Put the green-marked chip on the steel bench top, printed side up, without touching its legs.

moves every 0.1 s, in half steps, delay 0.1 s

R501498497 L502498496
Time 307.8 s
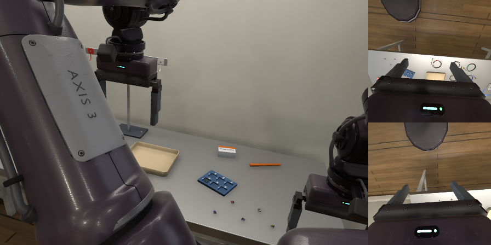C525 R573602338500600500404500529110e637516301 L476566383500600500404500529110e465499307

L501498497
L496496498502500499500
L490494499502498496500
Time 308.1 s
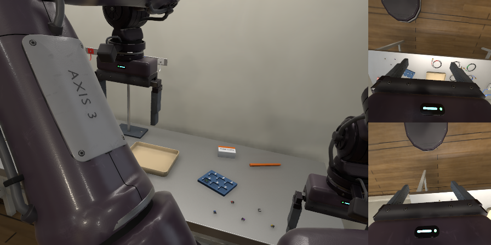C525 R573602338500600500404500529110e637516301 L476566383500600500404500529110e465499307

R502500496 L483490498505498493500
L477488500507498489500
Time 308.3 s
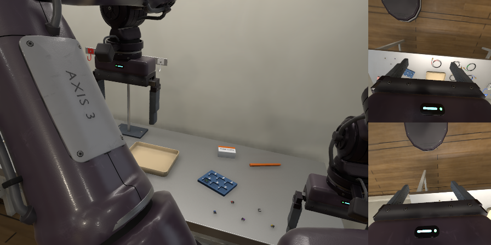C525 R573602338500600500404500529110e637515301 L475565383501600501404501528110e464499307

L472486500509498488500
L466484501510498485500e476510482
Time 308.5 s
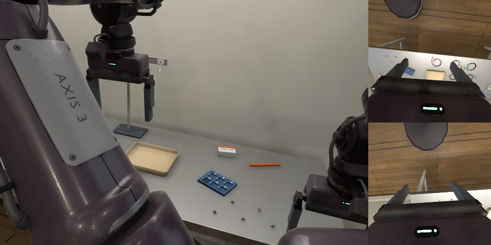C525 R574602338500600500404500529110e637516301 L472564383506600503404505527110e461501305

L460484502512496481500e470514480
L454486501514496480500e462522478
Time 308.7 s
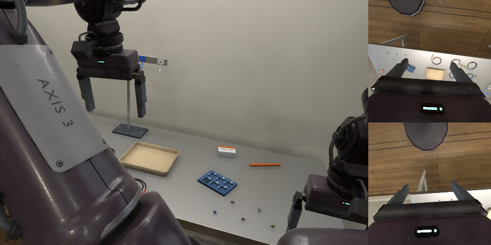C525 R573602338500600500404500529110e637516301 L468563384511599507404509527110e458502302

L450488501515498478500e458528475
R501498497 L445492501518498476500e455532473
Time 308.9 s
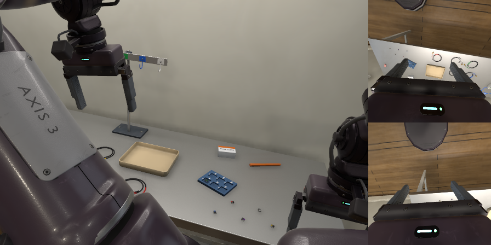C525 R574602338500600500404500529110e637516301 L463561384519597512405515526110e453504299

L445496501520498475500
L445502501521500472500
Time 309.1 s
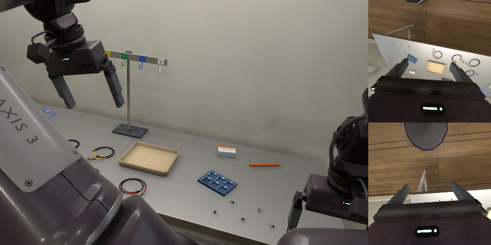C525 R573602338500600500404500529110e637516301 L457561385528594519406522527110e448508296

L448508502523502471500
L453516506523504471500
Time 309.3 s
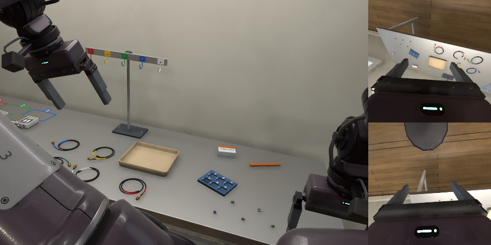C525 R573602338500600500404500529110e637516301 L451561385538589526409530529110e442513293

L458524510524504470500
L467532514524506470500e462570494
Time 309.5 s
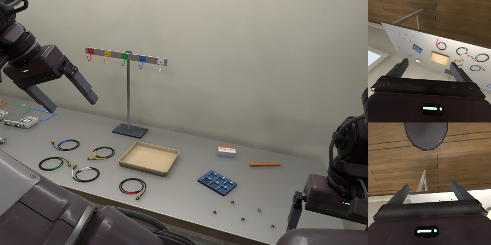C525 R573602338500600500404500529110e637516301 L445563386548581533414538533110e437520291

L477538520525508472500e468572505
L488544528525508472500e470580512
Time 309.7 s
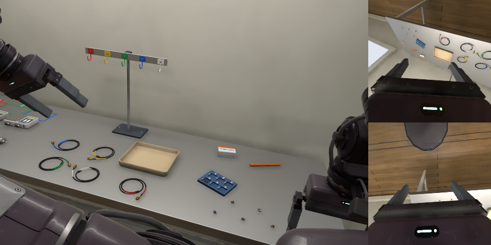C525 R573602338500600500404500529110e637516301 L441566388558571539419545539110e432528290

L503556537525508472500
L521572548520508475500
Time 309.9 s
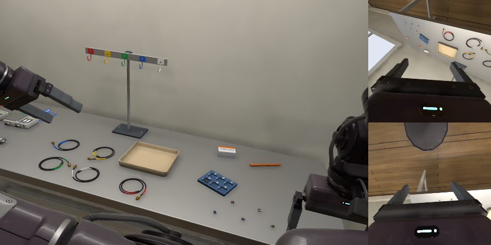C525 R573602338500600500404500529110e637516301 L439571391567561543426549546110e429537291

L540590558512508477500
L559606563503506482500
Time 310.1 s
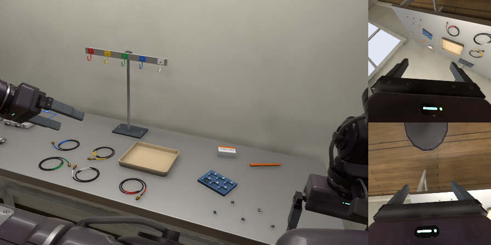C525 R573602338500600500404500529110e637516301 L441579397574550545433552552110e427546295

L577616562495506487500
L594618559487506494500e533570585
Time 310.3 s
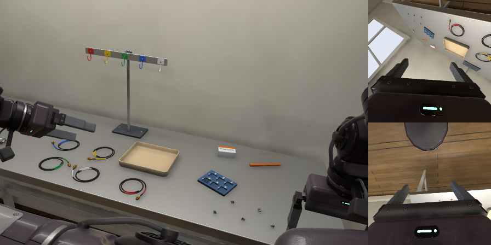C525 R573602338500600500404500529110e637516301 L447591404579543544439556555110e428555302

L604620553481506499500
L619614551480508505500
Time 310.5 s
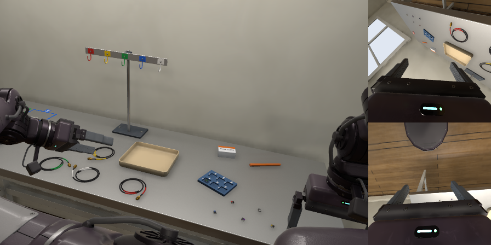C525 R573602338500600500404500529110e637516301 L456604411581543540442561554110e431563310

L623610542480510509500e562538589
L622592536483512514500
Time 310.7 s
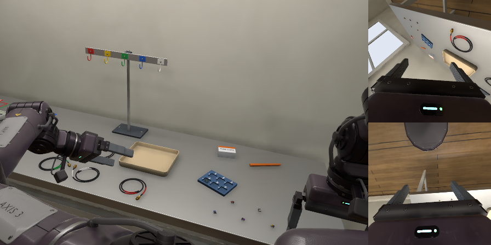C525 R573602338500600500404500529110e637516301 L469617417582546533443565551110e437569320

L621576530486512520500
L617564527491512524500
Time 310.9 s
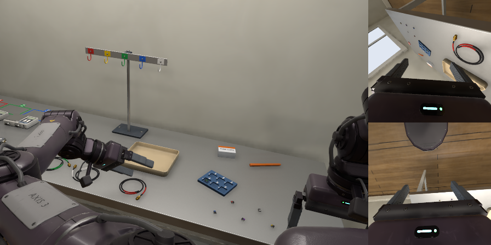C525 R574602338500600500404500529110e637516301 L483628422581552526442565549110e444571329

L609550525494514526500e580496567
L602536525498514529500
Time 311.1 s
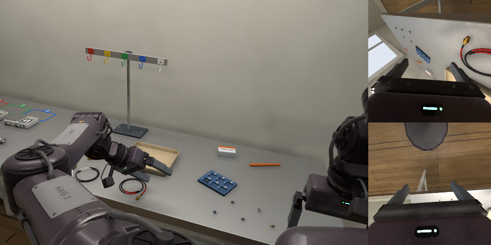C525 R574602338500600500404500529110e637516301 L495636425578560520439562550110e452573337

L590524524501512530500
L581514525504512530500
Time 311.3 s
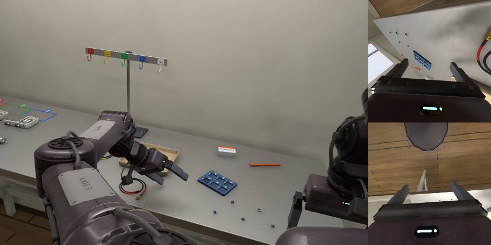C525 R573602338500600500404500529110e637516301 L507640429572568515436556553110e461572343

L569504525506512531500e587474540
L560498523508510530500e579472533
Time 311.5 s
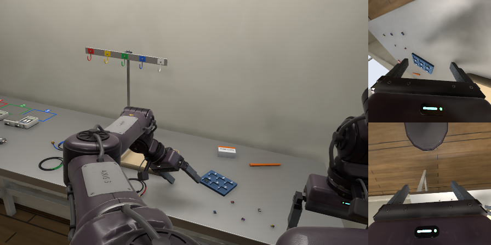C525 R573602338500600500404500529110e637516301 L516642432564576512433548556110e470570348

L550490522510506529500
L541484523510504529500
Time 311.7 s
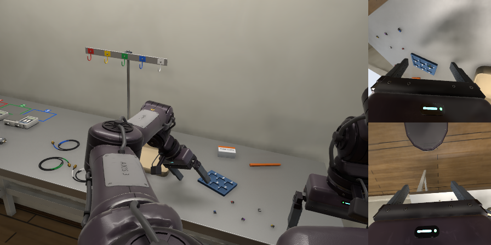C525 R574602338500600500404500529110e637515301 L522642435556582512430539561110e477566351

L534480522510504529500
L528478521510502526500
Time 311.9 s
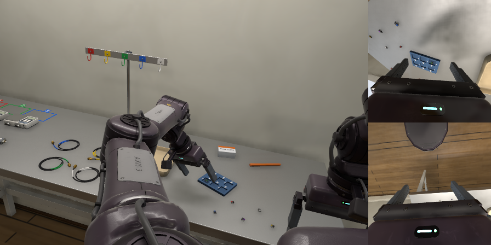C525 R573602338500600500404500529110e637516301 L527641438547587514428529563110e484564353

L523476519510500522500
L518474515511500519500e549484504
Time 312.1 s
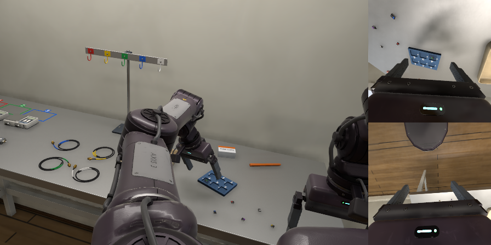C525 R574602338500600500404500529110e637516301 L530639441538591517426519565110e491561355

L514474513510500517500e542484501
L510476510508500514500e541488499
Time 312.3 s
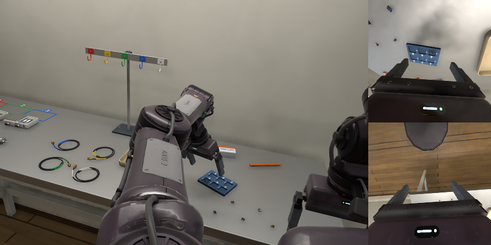C525 R574602338500600500404500529110e637515301 L532636444531593521425511565110e496559355

L510480506506500510500
L506482503505500509500
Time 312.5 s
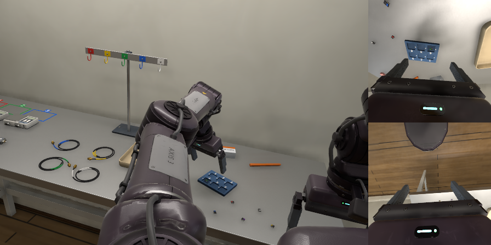C525 R573602338500600500404500529110e637516301 L533634446526594523425505566110e499558355

L503490498503500505500
hold
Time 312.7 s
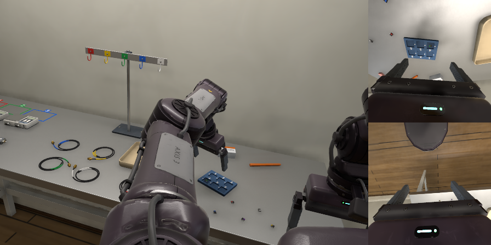C525 R573602338500600500404500529110e637515301 L534632447523594525425501566110e502557355

hold
hold
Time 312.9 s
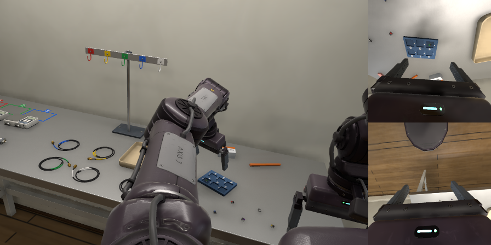C525 R574602338500600500404500529110e637515301 L534631447522594525425500566110e502556355

hold
L501504490500500500460
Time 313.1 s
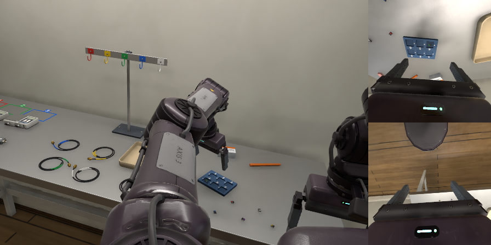C525 R573602338500600500404500529110e637515301 L534631447523594525425500566110e502556355

L501512490500500500460
L498522489500500500460
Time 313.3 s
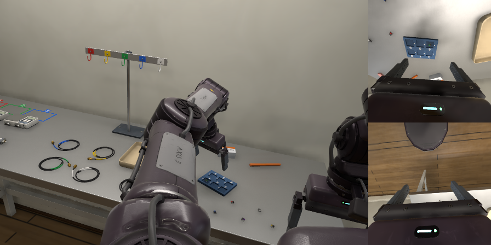C525 R573602338500600500404500529110e637515301 L534632447523594525425500566110e502557355

L498532489
L498536489
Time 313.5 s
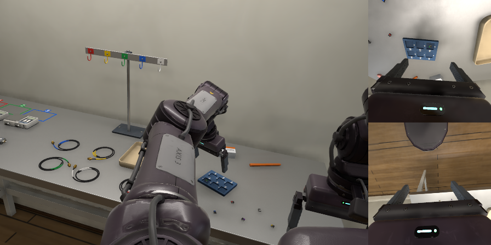C525 R574602338500600500404500529110e637515301 L534634447523594525425500566110e501558355

L499536491503500501460
L500532493503498501460
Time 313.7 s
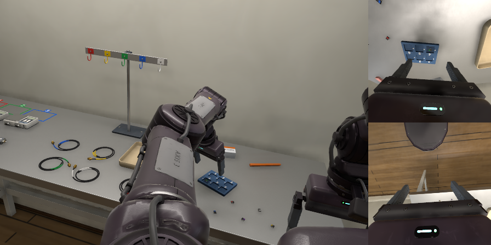C525 R573602338500600500404500529110e637515301 L534639446523594525425501566083e501560355

L500528493500498500460
L502522492500500500462
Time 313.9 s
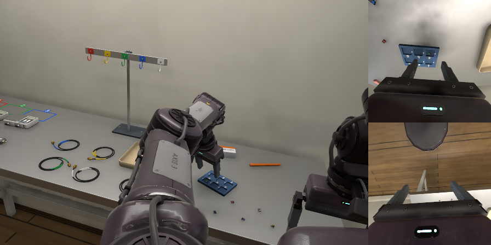C525 R573602338500600500404500529110e637515301 L533643446522594526424500565054e500562355

L500516493
L498510492
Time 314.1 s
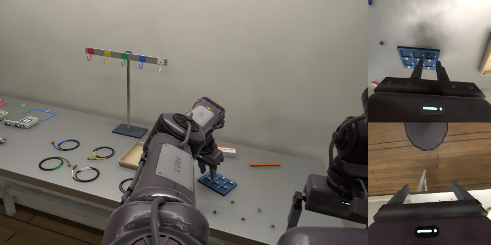C525 R573602338500600500404500529110e637515301 L534645446522594526424500565025e502564355

L500504493
L500500493
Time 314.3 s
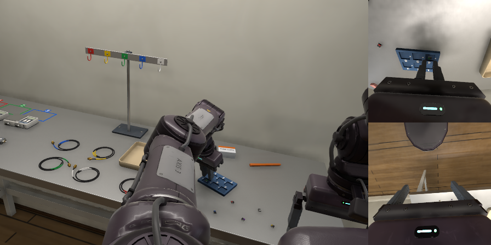C525 R574602338500600500404500529110e637515301 L534647446522594526424500565016e502565355

hold
hold
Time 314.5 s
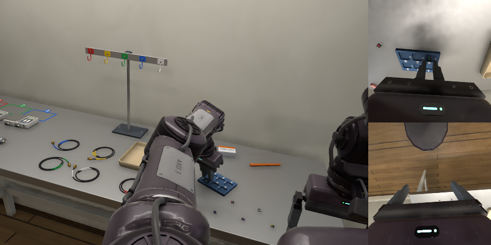C525 R573602338500600500404500529110e637515301 L534647446522594526424500565016e502565355

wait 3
L499502491
L499506491
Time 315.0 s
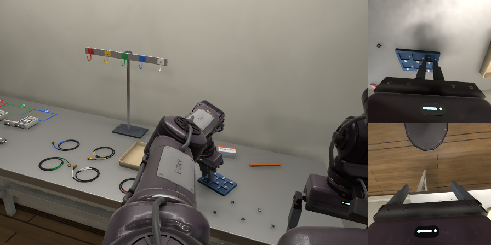C525 R573602338500600500404500529110e637515301 L534647446522594526424500565016e502565355

L499506491
L500504493
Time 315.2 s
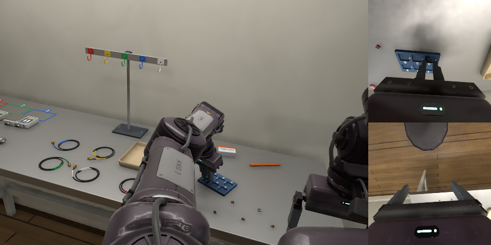C525 R573602338500600500404500529110e637515301 L534648446522594526424500565016e502566355

L500502493
hold
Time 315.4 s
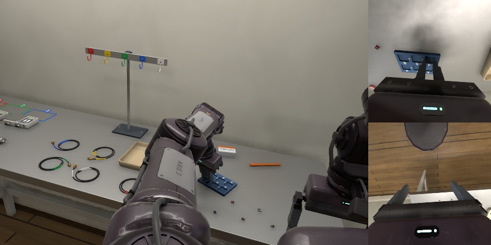C525 R573602338500600500404500529110e637515301 L534649446522594526424500565016e503566355

L499500491500500500492
hold
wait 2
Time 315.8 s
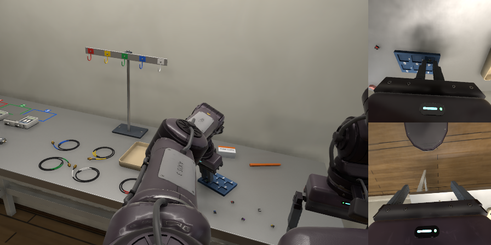C525 R573602338500600500404500529110e637515301 L534649446522594526424500565016e503566355

hold
hold
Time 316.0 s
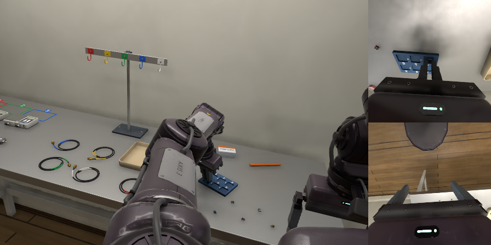C525 R573602338500600500404500529110e637515301 L533649446522594526424500565009e503566355

hold
L501496490
L501490490
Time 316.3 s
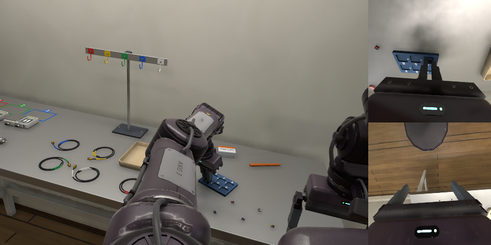C525 R573602338500600500404500529110e637515301 L533649446522594526424500565009e503566355

L500480493
L500476493
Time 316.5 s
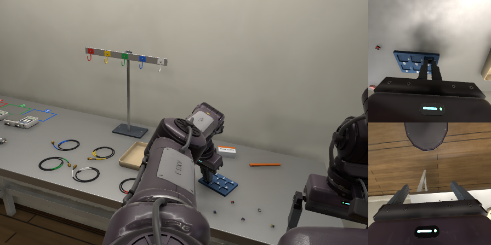C525 R573602338500600500404500529110e637516301 L534649446522594526424500565009e502566355

L500482493
hold
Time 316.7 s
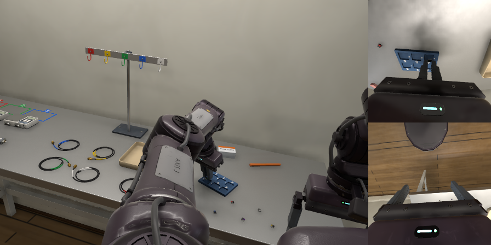C525 R573602338500600500404500529110e637515301 L534646446522594526424500565009e501564355

hold
hold
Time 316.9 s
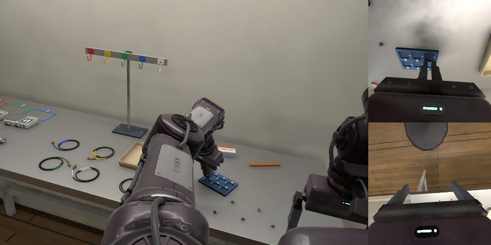C525 R573602338500600500404500529110e637515301 L534645446522594526424500565009e501564355

hold
L497498486
L491496480
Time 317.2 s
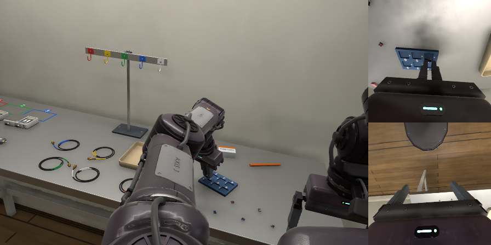C525 R573602338500600500404500529110e637515301 L534646446522594526424500565009e501564355

L481494471
L476494463
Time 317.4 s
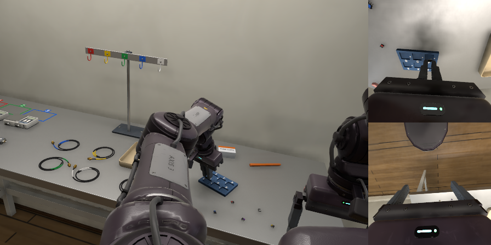C525 R574602338500600500404500529110e637515301 L533645445522594526424500565009e497563355

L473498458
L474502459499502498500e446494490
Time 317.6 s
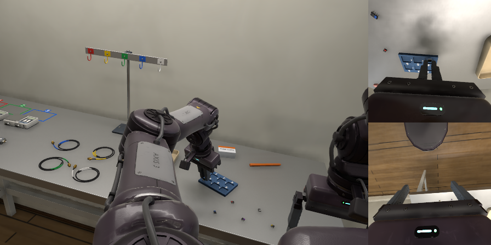C525 R573602338500600500404500529110e637515301 L530645441522594526424500565009e488562354

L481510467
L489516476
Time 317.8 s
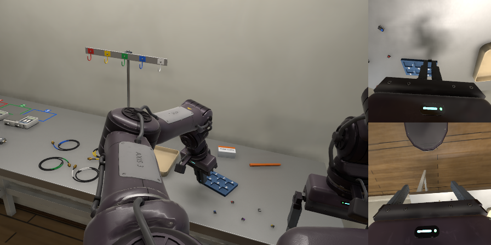C525 R573602338500600500404500529110e637515301 L527646437523594526425500566009e481561353

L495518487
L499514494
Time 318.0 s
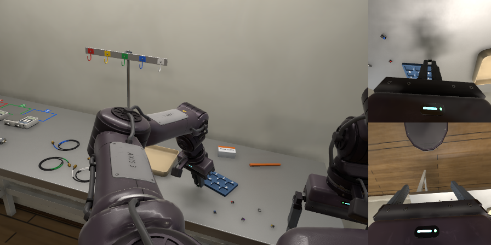C525 R573602338500600500404500529110e637516301 L526648435523594526425500566009e478561352

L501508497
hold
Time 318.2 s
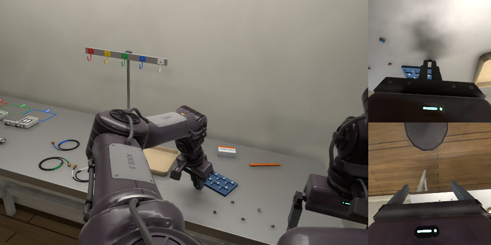C525 R574602338500600500404500529110e637516301 L525649434523594525425501566009e477562352

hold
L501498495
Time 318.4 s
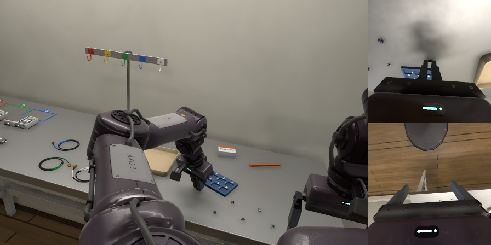C525 R573602338500600500404500529110e637516301 L525650435523594525425501566009e478563352

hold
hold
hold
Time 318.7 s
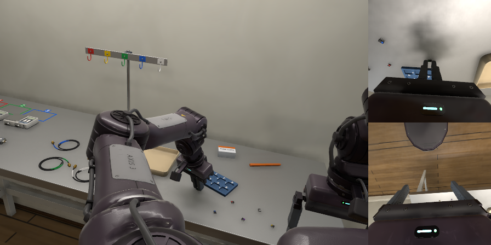C525 R573602338500600500404500529110e637516301 L525650434523594525425501566009e477563352

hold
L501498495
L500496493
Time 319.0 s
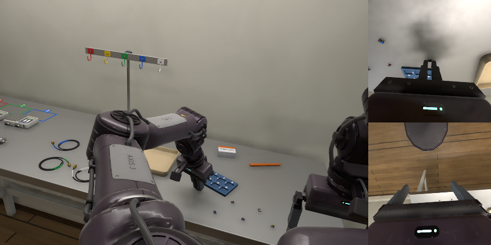C525 R573602338500600500404500529110e637515301 L525650434523594525425501566009e477563352

hold
hold
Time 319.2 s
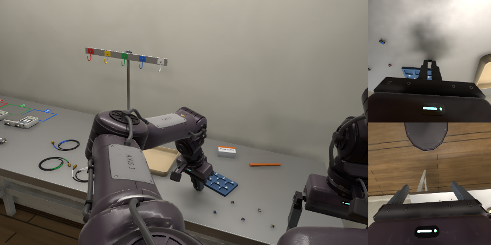C525 R573602338500600500404500529110e637516301 L525650434523594525425501566009e477563352

hold
L502498496
L502500496500500500515
hold
L501498497
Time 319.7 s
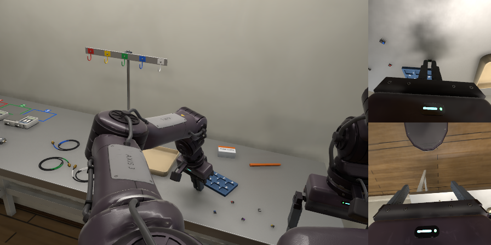C525 R573602338500600500404500529110e637515301 L525650434523594525425501566009e477563352

hold
hold
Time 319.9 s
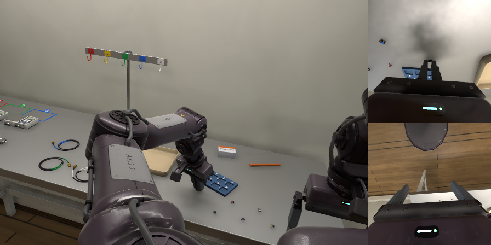C525 R573602338500600500404500529110e637516301 L525650434523594525425501566009e477563352

hold
hold
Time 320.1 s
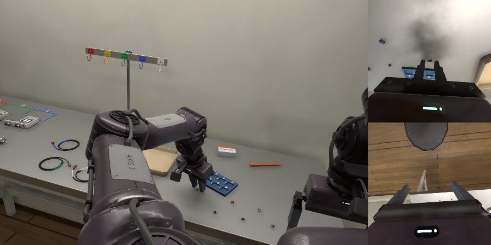C525 R573602338500600500404500529110e637516301 L525650434523594525425501566024e477563352

L501488497
L500478496
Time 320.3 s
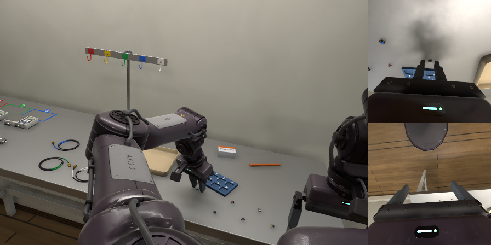C525 R573602338500600500404500529110e637516301 L525650434523594525425501566024e477563352

L501462495
L501448495503500501523
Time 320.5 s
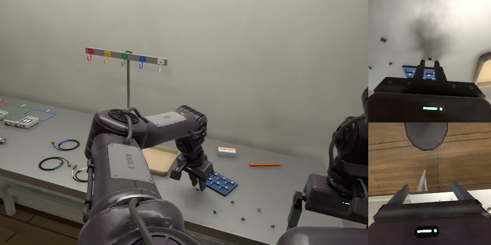C525 R573602338500600500404500529110e637515301 L525648434523594525425501566024e476562351

L499432491
L500424488500500500540
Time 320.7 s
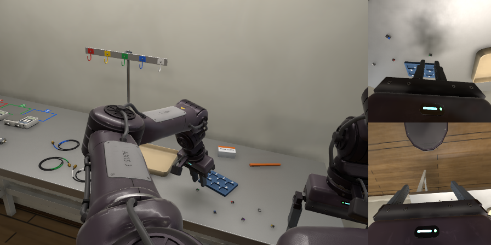C525 R573602338500600500404500529110e637515301 L525643434523594526425500566024e475559351

L499428487498500501540
L499442487498500501539e498470497
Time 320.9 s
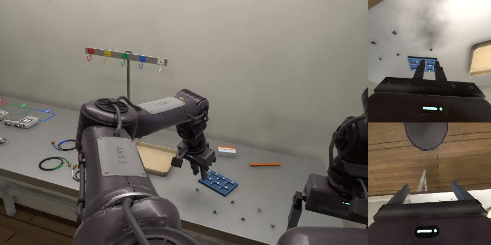C525 R573602338500600500404500529110e637515301 L525635433523594526425500566031e473556350

L501460490
L499474491500500500500
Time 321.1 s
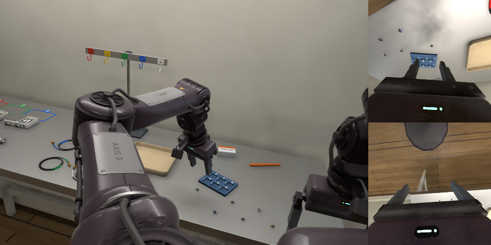C525 R573602338500600500404500529110e637515301 L525628431523594526425500566059e472553349

hold
hold
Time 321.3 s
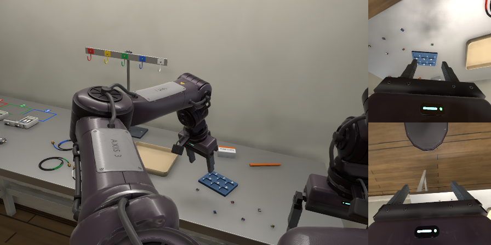C525 R574602338500600500404500529110e637515301 L525625431523594526425500566064e471551349

L502498496
hold
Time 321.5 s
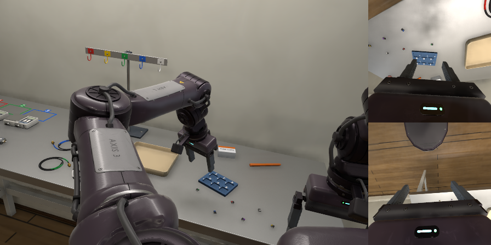C525 R573602338500600500404500529110e637515301 L525625431523594526425500566070e471551349

hold
hold
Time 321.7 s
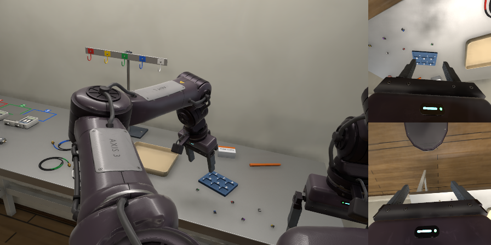C525 R573602338500600500404500529110e637515301 L525625431523594526425500566070e471551349

hold
hold
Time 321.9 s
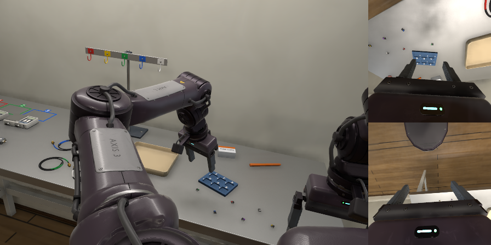C525 R573602338500600500404500529110e637515301 L525625431523594526425500566070e471551349

hold
hold
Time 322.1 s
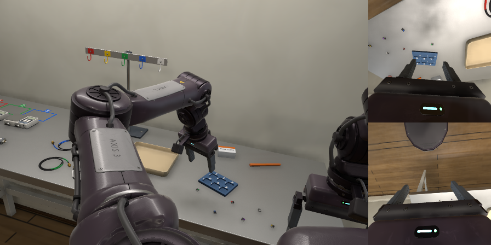C525 R573602338500600500404500529110e637515301 L525625431523594526425500566070e471551349

hold
hold
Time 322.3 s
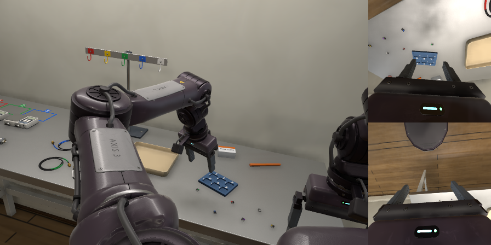C525 R573602338500600500404500529110e637515301 L525625431523594526425500566070e471551349

done
